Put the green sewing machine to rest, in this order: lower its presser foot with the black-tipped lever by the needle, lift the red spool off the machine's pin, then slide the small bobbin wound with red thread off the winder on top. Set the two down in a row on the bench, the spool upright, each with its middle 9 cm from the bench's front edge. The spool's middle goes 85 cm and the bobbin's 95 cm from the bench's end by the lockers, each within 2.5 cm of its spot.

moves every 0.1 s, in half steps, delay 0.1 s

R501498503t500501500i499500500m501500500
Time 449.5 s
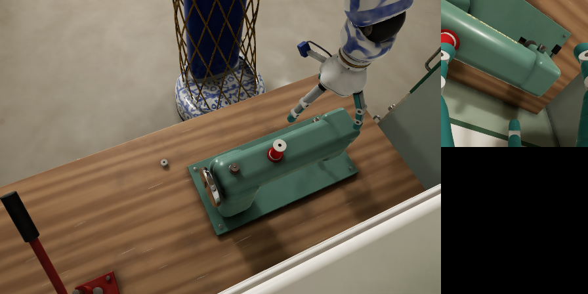C564 R565638347500600500591500541142t500418647i571541647m429541647e527575401

R500502516t500512500i490494500m510494500
R502508536498502499500
R502516559497504498500t500511499i491495499m509495499
R501522580496506495500t500507499i491495499m509495499
R501530596496506495500t500506500i490495500m510495500
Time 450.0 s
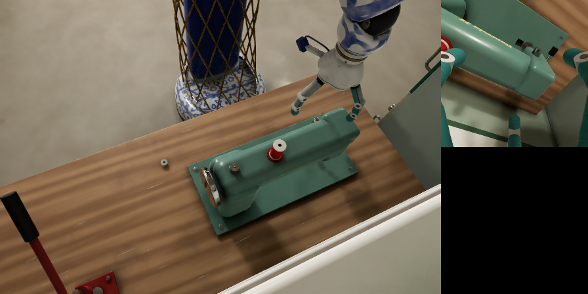C564 R565641357501600497592500538116t500433646i557533646m443533646e519578403

R500538612495506492500t500505500i490494500m510494500
R503546623495508492500t500506500i489494500m511494500
R507552628495510490500t500507500i490494500m510494500
R511562630496512488500t500508500i496497500m504497500e437556546
R516570624494512487500t500508500i496497500m504497500e453584556
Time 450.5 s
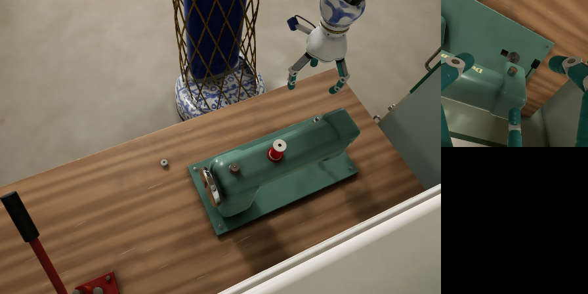C564 R566650378505599491594498533090t500442647i544526647m456526647e502587411

R522580607490516485500t500508500e470608566
R538590572488518481500t500498500i497498500m503498500
R548600536488520481500t500508500i484491498m516491498
R553608501489516484500t500501500i498499500m502499500e523596551
R551606477489514487500t500515498i486493497m514493497e530586539
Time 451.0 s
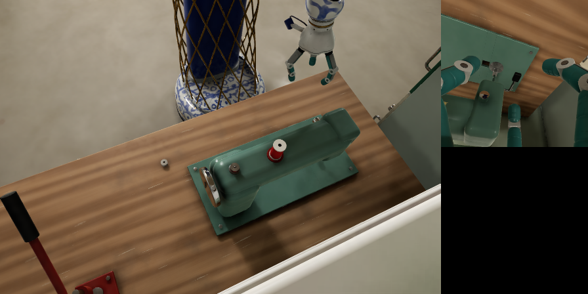C564 R573670392514597482597490522069t500451647i534520646m466520646e501607423

R545596471490510489500t500501500i507504501m493504501
R535582472491508492500
R528564477492506493500
R520548482494506494500
R512528488i502501500m498501500
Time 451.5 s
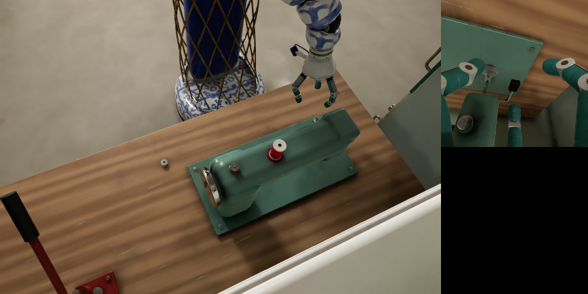C564 R580687386518596478598485517078t500452647i541523647m459523647e506618428

hold
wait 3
R502498501
hold
R503496502
hold
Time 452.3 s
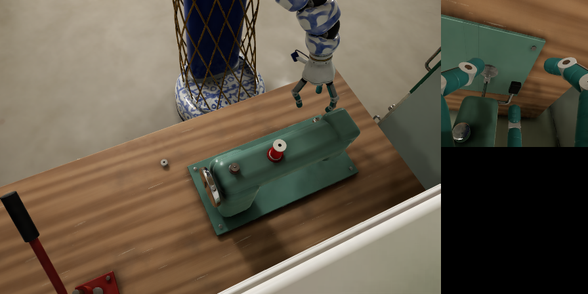C564 R581689385519595476598485516079t500452647i541524647m459524647e507619428

hold
R502498504
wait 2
R507514492
R514528485498498499500
R517540480
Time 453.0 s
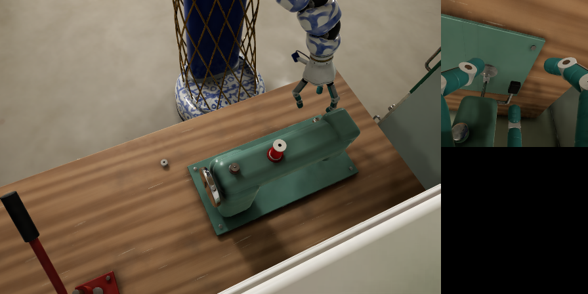C564 R582691384519595476597484516079t500452647i541524647m459524647e509620428

R516542481
R512538488
R506534494
R504532500
R502532504
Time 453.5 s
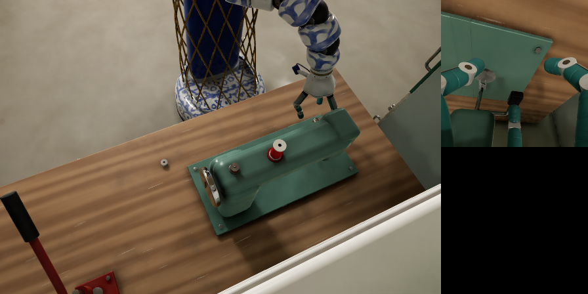C564 R584699381520595476597484517079t500452647i541524647m459524647e512624429

R502532504
R501530503
R499520502
hold
hold
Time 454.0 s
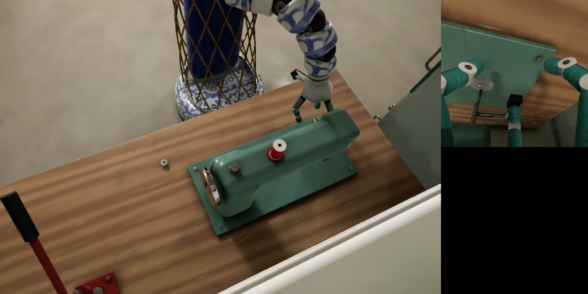C564 R584704381520595476597484517080t500452647i541524647m458525646e513627430

hold
R500482504m501499500
R499458506499504502500t500506500i495497500m505497500
R490426508500508500500t500512500i490494500m510494500
R478404510500510500500t500508500i493497500m507496500e466450482
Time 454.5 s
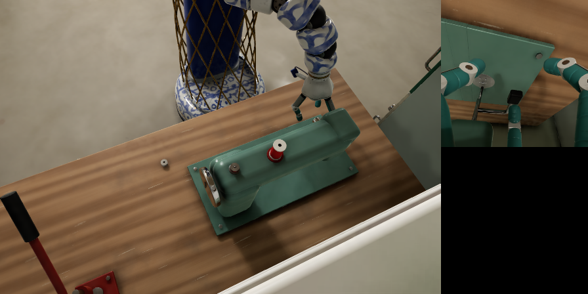C564 R584699381519595475598484515071t500457647i538522647m462522647e511625430

R462390510500512500500t500508499i489494498m512493498
R448388506502512501500t500503500i497498500m504498500
R437388500502514501500t500510498i488493497m511493497
R436388490502514501500t500520493i477487490m522487491
R434394474502516501500t500499501i502501501m498501501
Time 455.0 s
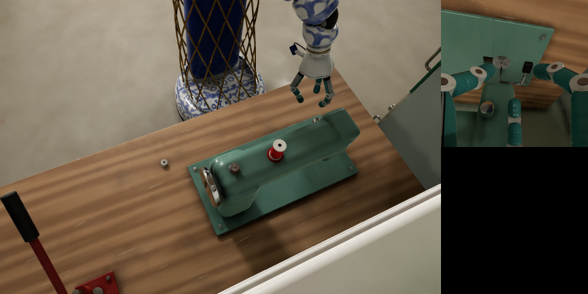C564 R573676381517595473599484506037t500472644i522513644m477513644e500613426

R435396456500514500500t500492502i509505503
R435406438500514500500e457442458
R438414425500514500500
R439424415502514501500
R443428408500512500500
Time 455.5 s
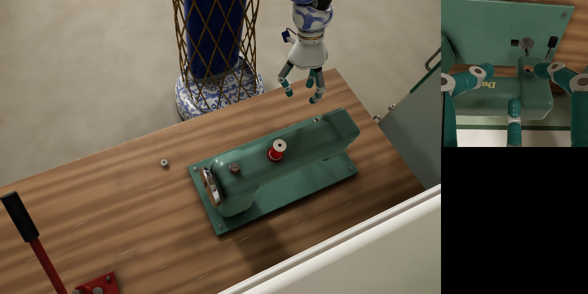C564 R560656368514595471599484496055t500464646i531518647m469518647e492601418

R446434403499512502500
R449438399497512501500
R448440396497514501500
R447446398497514501500
R448456404497512501500e509480458
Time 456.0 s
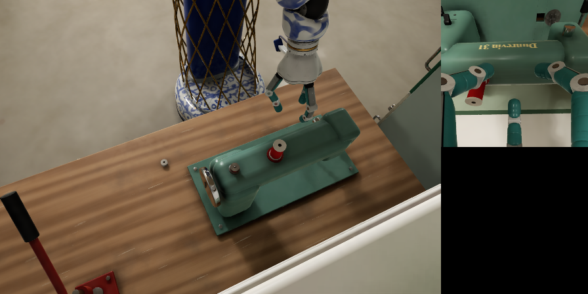C564 R548644346512595470598483487055t500464646i531518647m469518647e490592408

R450470412497512501500
R455488431499510502500
R464498451499508502500
R475502471
R488500488
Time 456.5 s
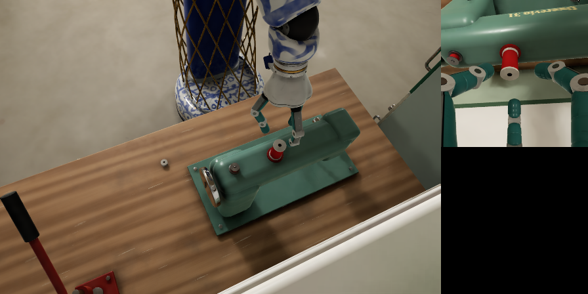C564 R540641331510595470597483481055t500464646i531518647m469518647e491590402

hold
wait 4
R502498504
hold
hold
R505514496t500502500i497498499m503498499
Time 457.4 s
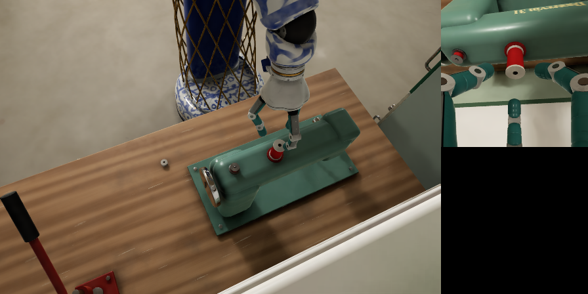C564 R539641331510595469597484480055t500464646i531518647m469518647e491590402

R509532489500502500500t500506499i492496498m508496498
R510546487t500505500i496498500m504498500
R506550490t500504501i497498501m503498501
R503548495t500501500i499499500m501499500
R502542501t500506499i493496498m507496498
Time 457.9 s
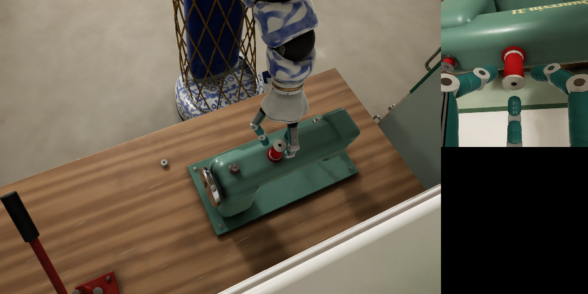C564 R540650328509595469597484480044t500470647i526515646m474515647e495595402

R501526503t500501500i499500500m501500500
R502512504i501501501m499501501
hold
Rt500505500i497498500m503498500
Rt500505500
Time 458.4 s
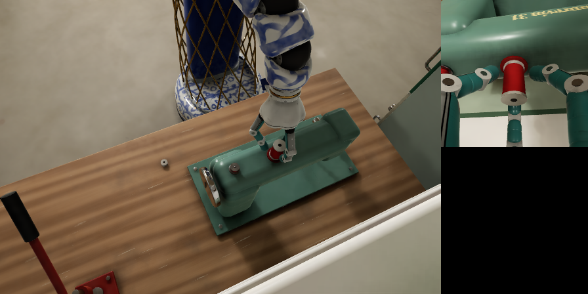C564 R540654328509595469597484480041t500472647i524514647m475514647e495597403

R501498503t500505500i496497500
Rt500505500i496498500m504498500
Rt500505500i497498500
Rt500499500i496498500m499500500
Rt500503499i497498499m503497499
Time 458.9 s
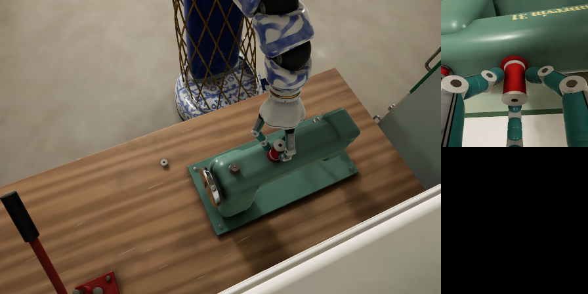C564 R540654328509595469597484480031t500477647i520512647m479513647e495597403

Rt500506497i493496497m507495497
Rt500510496i491495495m512493495
hold
hold
hold
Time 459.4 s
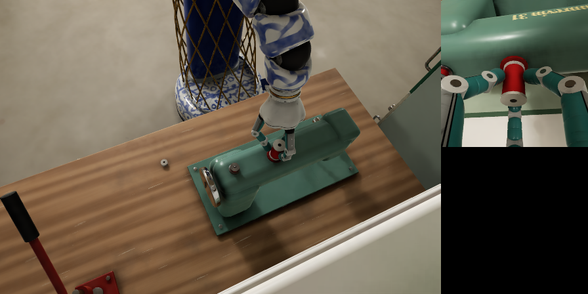C564 R540654328509595469597484480027t500478646i518510646m480512646e495597403

R501478503
R501458503
R501438503
R501428503
R497426505
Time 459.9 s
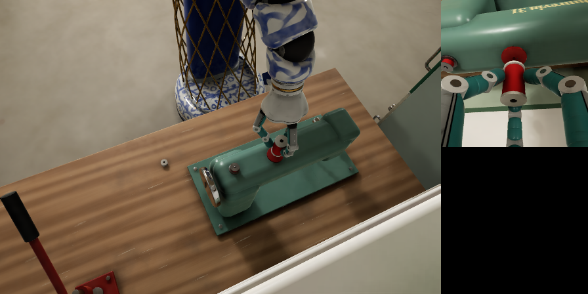C564 R540644328509594469597484480027t500478646i518510646m480512646e495593402

R488430504
R463452511500504500500e462468498
R434480516502510501500m509492496
R408510522502514501500
R391532526503516499500
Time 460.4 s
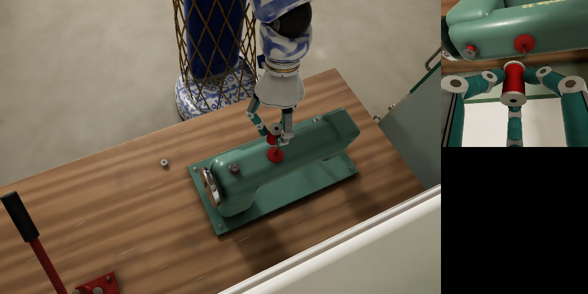C564 R531637330508594468596484475027t500478646i518510645m480511646e486588402

R383544528501516498500
R379550527501516498500
R377552526502516501500
R380554526503518499500
R382552522502518501500e426540542
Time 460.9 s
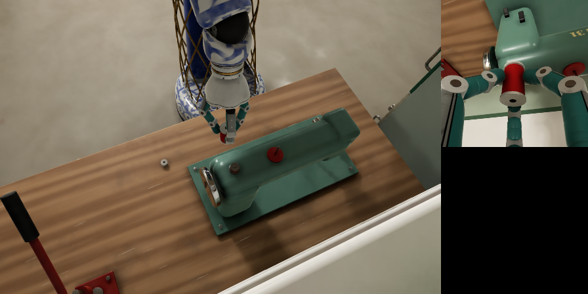C564 R506648335504595469592484464027t500478646i518510645m480511646e466593411

R385554520500516500500e433548542
R386558518500516500500e442558542
R385562517502516501500
R384566514502518501500
R383568512502518501500
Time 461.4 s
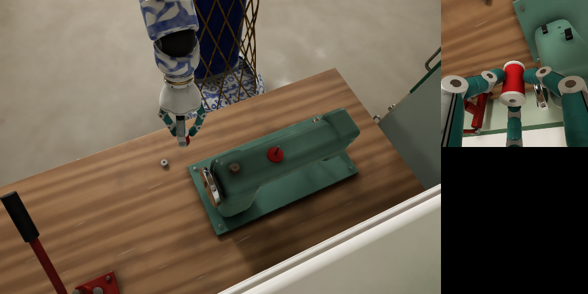C564 R478663338500595470586485451027t500478646i518510645m480511646e453603419

R386570507500518500500
R387572505500518500500
R389576503500518500500
R392576501499518502500
R391578500499518502500
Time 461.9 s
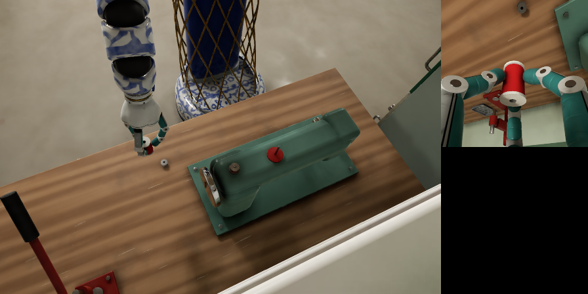C564 R455679338497596471579485441027t500478646i518510645m480511646e445610424

R392580501499518502500
R395584500499518502500
R402588500499518502500
R419590498499518502500i493497498m510492495
R442592500499516502500
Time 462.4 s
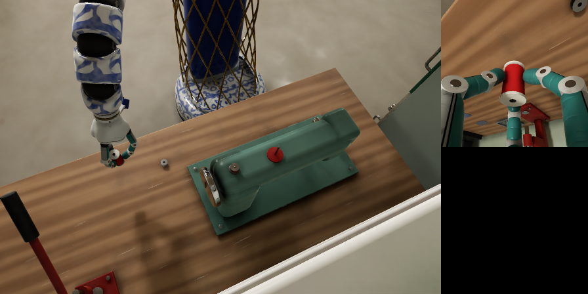C564 R435696338494596472572485432027t500478646i518510645m480511646e443617423

R465586500498514503500
R477580503500512504500
R491564504501510503500
R499546502
R502530504
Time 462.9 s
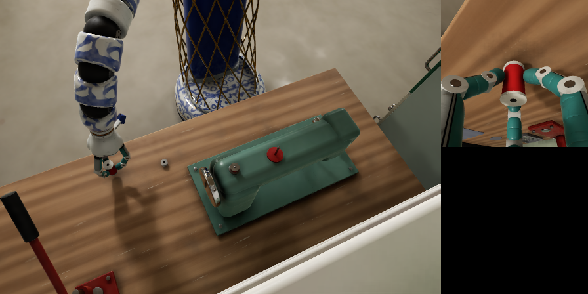C564 R429712338491596473566485426027t500478646i518510646m480511646e449623419

R504520500
R504512500
hold
hold
hold
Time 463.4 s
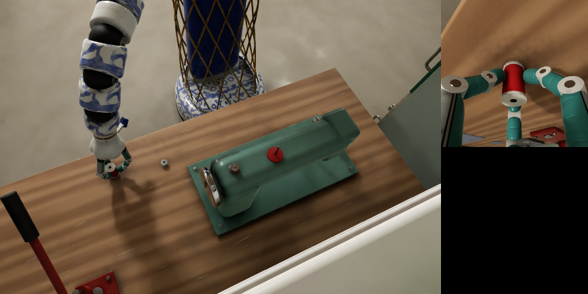C564 R430715337490596473566486426028t500478646i518511646m480512646e451624418

Rt500505498i496498498m506496497
Rt500501500i499500500m501500500
Rt500498500i502501500m498501500
Rt500496500i504502500m497502500
Rt500493500i507504500m494503500
Rt500493500m494503500
Rt500496500m497501500
hold
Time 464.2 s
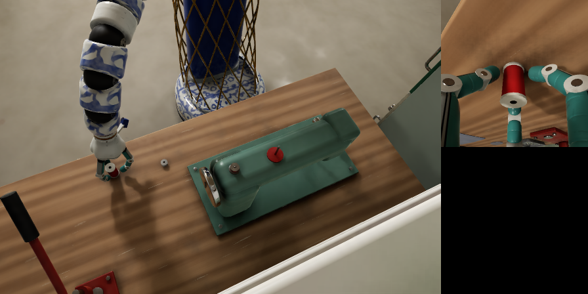C564 R430715337491596473566486426043t500470646i525515646m474515646e451625418

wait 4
R499496502
hold
hold
hold
R501478503t500495500i505503500m496503500
R501454503t500494500m495503500
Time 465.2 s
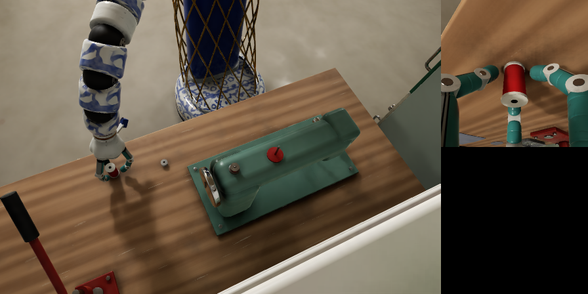C564 R430714337491596473566486426045t500469646i526515646m473515646e451624418

R501426505497500501500
R504406505t500501500i499499500m501500500
R509398508t500506499i494496499m506496499e462448521
R522394506501498498500t500504500i496498500m503498500e467444515
R543392502500492500500m502499500e475446511
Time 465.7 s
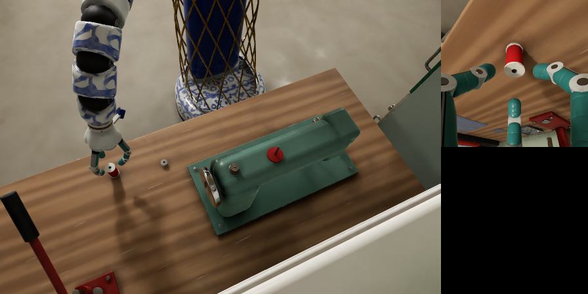C564 R431696338490595472566485426045t500469646i526515646m473515646e443616424

R564396501498488499500t500505499i494497498m506497498e482454510
R583402498498484499500t500501500i498499500m502499500
R593410500498482499500t500504499i494496499m505497499e505472499
R600412497497480498500t500498501i503502502m497502502e514484492
R601414495498480499500i504502501e522486487
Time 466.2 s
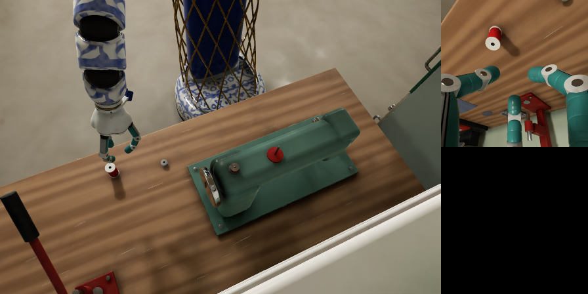C564 R445678337492595470572485433037t500472646i522513646m477513645e442609425

R604416490497480498500e528480477
R607420485498480499500i502501500
R610426480497482498500
R615428476497482498500e545464457
R614436473498482499500
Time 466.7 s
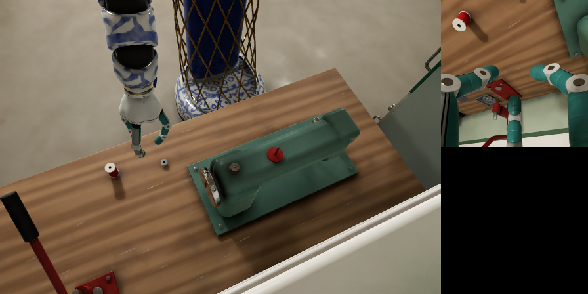C564 R467662334496594466581483443044t500470647i526515647m474515647e450604419

R615442468497482501500
R616446467497482501500
R616450462496482500500
R619454462496482500500
R619460462497482501500
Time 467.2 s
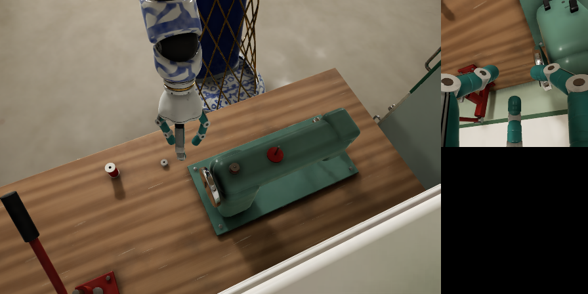C564 R492650327501593464587482455044t500470647i526515647m474515647e465598409

R611476466497484501500
R601490472497484501500
R582504479496486500500
R561510488497490501500
R535510496497494501500
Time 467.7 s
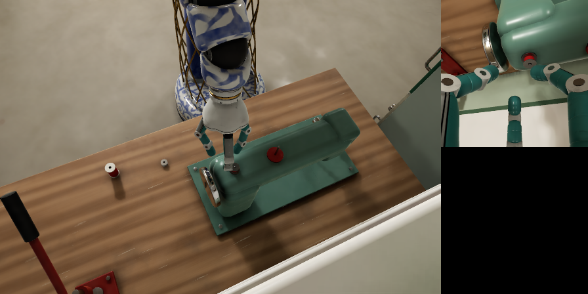C564 R514648319505593463592481466044t500470647i526515647m474515647e480598402

R517504499
hold
hold
hold
R503510499
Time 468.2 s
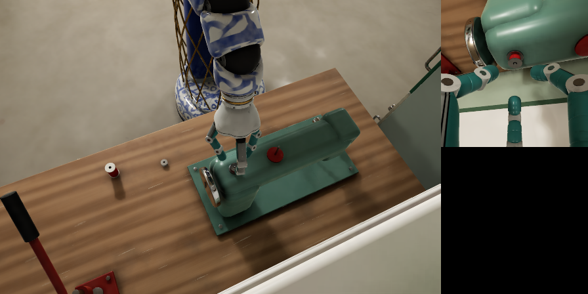C564 R516649319505593463593481467044t500470647i526515647m474515647e482598402

R503522495501498498500t500505500i496498500m504497500
R504530493t500504499i496497499m505497498
R504528493t500504500i496498500m504498500
R502526497t500503499i496498499m504498499
R502524501t500499500i501500500m499500500
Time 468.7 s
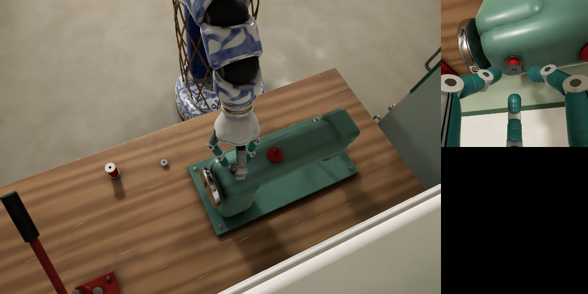C564 R516655317507593463593481468035t500475646i522513646m478513646e484601402

R500516504t500503499i496498499m504498499
R500508504t500499501i501500501m499500501
Rt500500501
Rt500509501i492495501m508495501
Rt500503499i497498499m504498499
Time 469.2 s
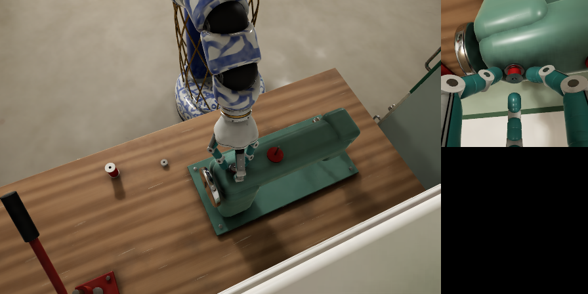C564 R516657317507593463593481468031t500476647i521512647m479512647e484602402

Rt500507497i491495496m509495496
Rt500501499i498499499m502499499
Rt500505499i495497499m505497499
Rt500508498i492494497m507496497
Rt500509497i489493495m509495496
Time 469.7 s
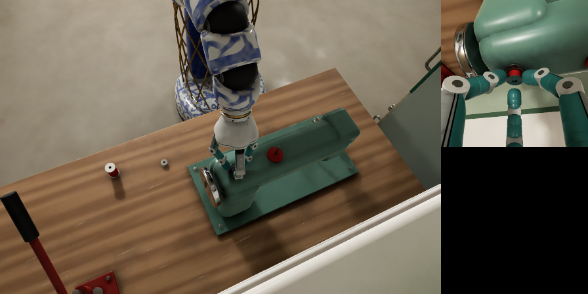C564 R516657317507593463593481468017t500482646i515510646m488507645e484602402

hold
Ri492492495
Rt500508497i493491495
Rt500507497i495491496m500501500
Ri494491496m501500500
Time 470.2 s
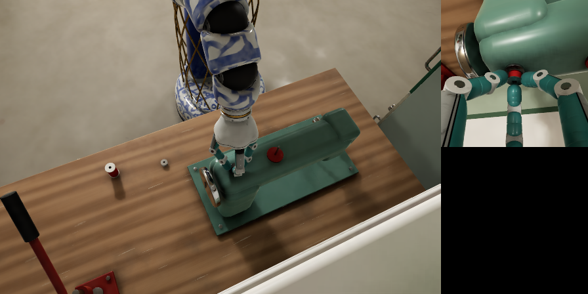C564 R516657317507593463593481468012t500482646i513510646m493504642e484602403

Rt500508497i494490496
Rt500507497i495491496m499500500
R502494501i494490496m500501500
R502482501
R501466503i494491496m501500500
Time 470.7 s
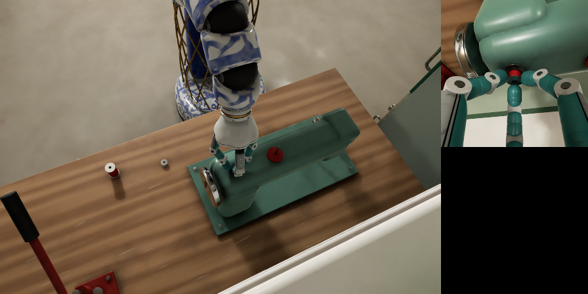C564 R516656317507593463593481468013t500482646i514509646m493505642e484602402

R498454503t500508497i493490495m502498499
R492452505
R476460504500502500500
R455472505500506500500t500506498i496492497m498501501
R427492510500510500500
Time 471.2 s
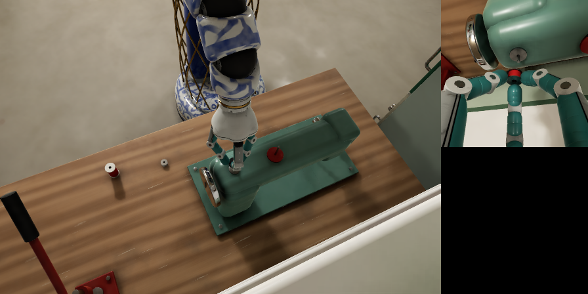C564 R513648317506593463592481467012t500482646i514509646m494504642e480598401

R401508510500514500500t500506497i497492497e432500520
R382520513500514500500i498494497m497501501e422504525
R373526513500516500500t500505498i498494498e419504531
R372528512500516500500
R371532513500518500500
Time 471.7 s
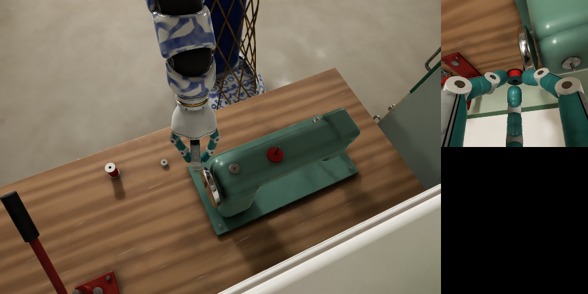C564 R489652319502593463588481457015t500482646i516509646m490505644e464598407

R374538515500518500500
R374544515499518502500
R375548514499518502500i495494497
R378554513499518502500t500505498i494493497m501500500
R378558513500516500500t500506497i493492496m502499499
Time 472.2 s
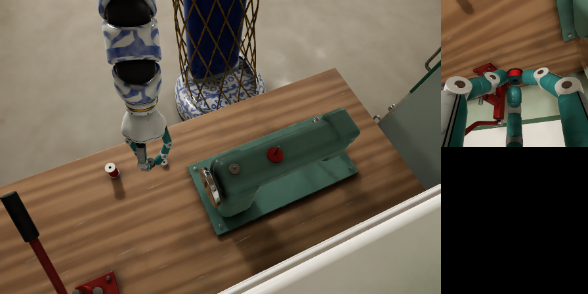C564 R462662321497593463582481446016t500482646i516509646m490506644e452602413

R382562513499516502500t500507497i492492495m503498498
R386566511499516502500i492491495m504498498
R388572512499516502500t500508496i491490494
R391574511499516502500t500508497i492490495
R392576512499516502500
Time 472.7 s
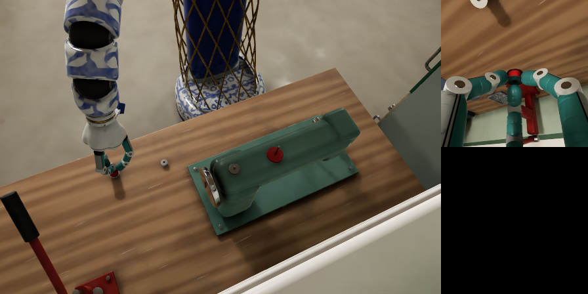C564 R435679323493593464575481436012t500482646i514509646m493504642e445608415

R395576512499516502500
R395578512499518502500
R404580512499516502500
R415580510498516503500e518512462
R430582512498516503500e518514455
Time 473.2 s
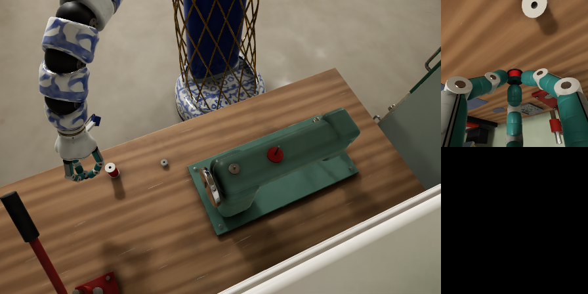C564 R413696324489593464567480428012t500482646i514509646m493504642e445613411

R446590512501516503500e513522454
R463588508501514503500e511520451
R479582504501512503500e511514446
R493566500499508502500
R501548503t500508496i493489495
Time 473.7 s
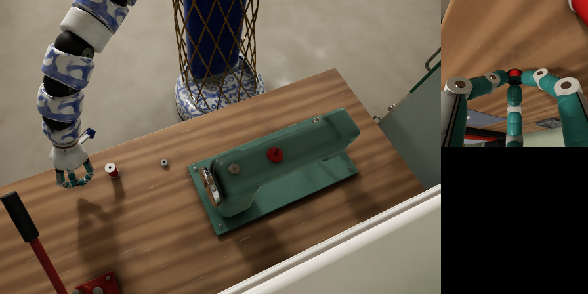C564 R406713326486593466560481423012t500482646i514509646m493504642e446616402

R503528499499502502500
R503520502
R505516503t500507497i495490496m500501500
Rt500505498i496492497m498502501
hold
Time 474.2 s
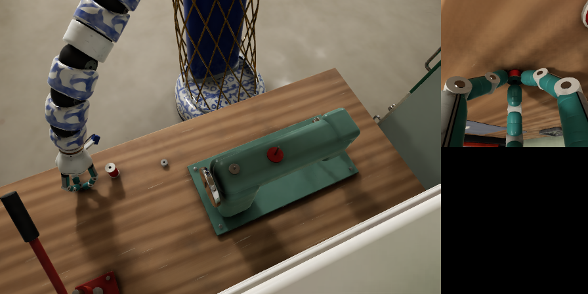C564 R407718325485593466560481422013t500482646i515509646m493505642e447616397

Rm498500501
Rt500506497
Rt500505498i497494497m498500501
Rt500503499i498495498m498501501
R501496503
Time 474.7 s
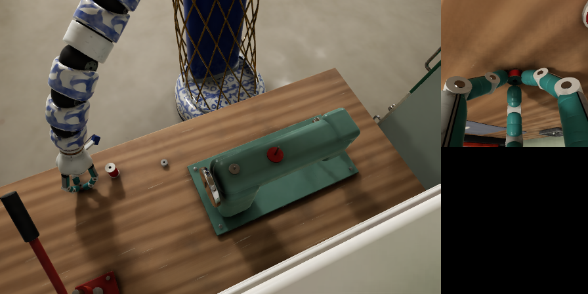C564 R407718325485593466560481422015t500482646i515510646m490505644e447615397

R502496504
hold
R504498505
hold
hold
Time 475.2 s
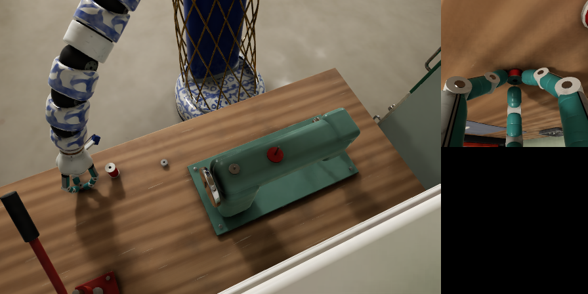C564 R407718325485593466560481422016t500482646i516509646m490506644e447616397

hold
Rt500503499i498496499
Rt500501500i499499500
Rt500499500i501501500m499501500
Rt500496500i503502500m497502500
Rt500494500i505502499m494504500
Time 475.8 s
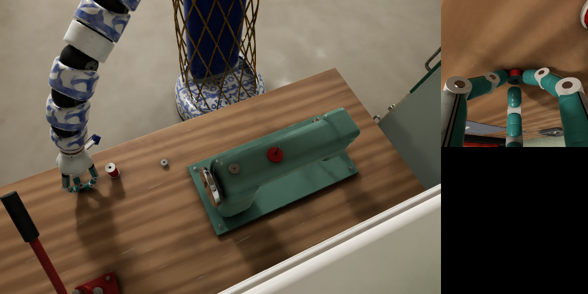C564 R407718325485593466560481422018t500481646i517511647m489506644e447616397

Rt500492501i506502500m492505502
Rt500492501i506502500m492504502
Rt500493501i503501500m494503502
R500496504t500487501i508504500m491505501
R500486504t500487501i508504501
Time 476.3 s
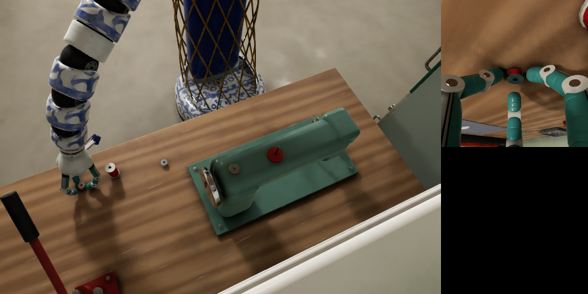C564 R407718325485593466560481422035t500474646i523513646m479512646e447616397

R500472504t500487501i506503500
R501456503t500492501i501501500
R501442503t500497500i503502500m495503500
R502432508t500501500e493492538
R505420508t500502500
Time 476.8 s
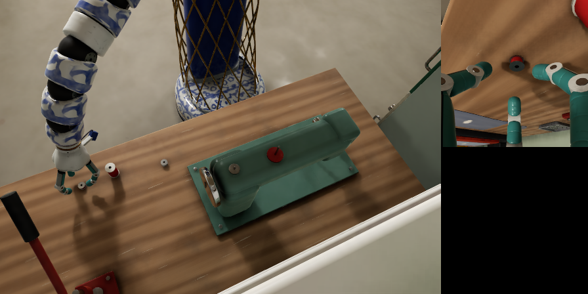C564 R407709326485593466560481422055t500462647i530517646m471517646e447616404

R508420519t500502500e481484551
R509418520e474482555
R513424529t500501500
R514428527
R515438530
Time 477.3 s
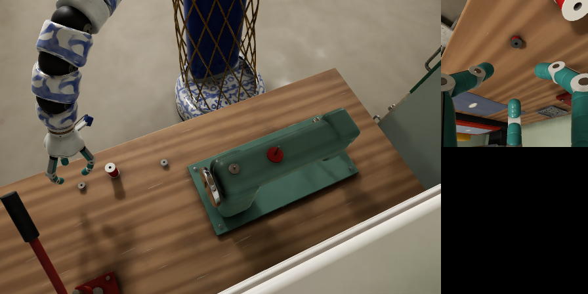C564 R408693330484593466560482422055t500464647i531518646m469518646e441613416

R512456523
hold
hold
R502494501
hold
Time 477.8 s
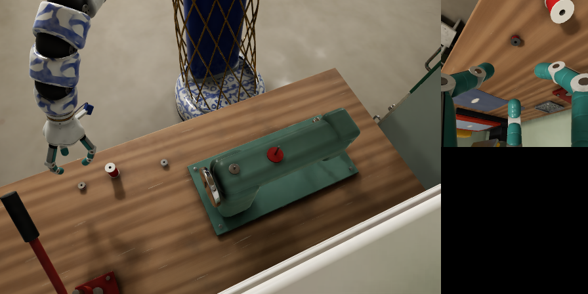C564 R410688332485593466560481422055t500464647i531518646m469518646e438612420

hold
hold
hold
hold
R499496502
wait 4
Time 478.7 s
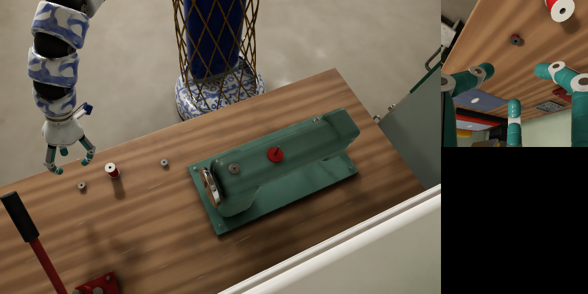C564 R410688332485593466560481422055t500464647i531518646m469518646e437612420

hold
hold
hold
hold
hold
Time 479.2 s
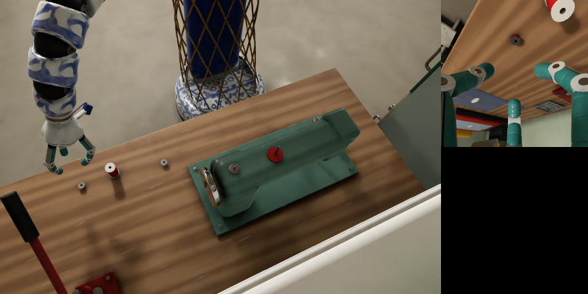C564 R410688332485593466560481422055t500464647i531518646m469518646e437612420

hold
hold
hold
hold
hold
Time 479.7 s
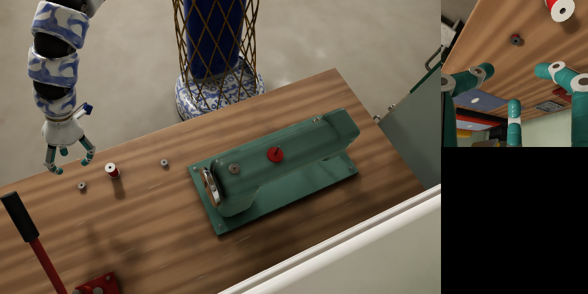C564 R410688332485593466560481422055t500464647i531518646m469518646e437612420

done
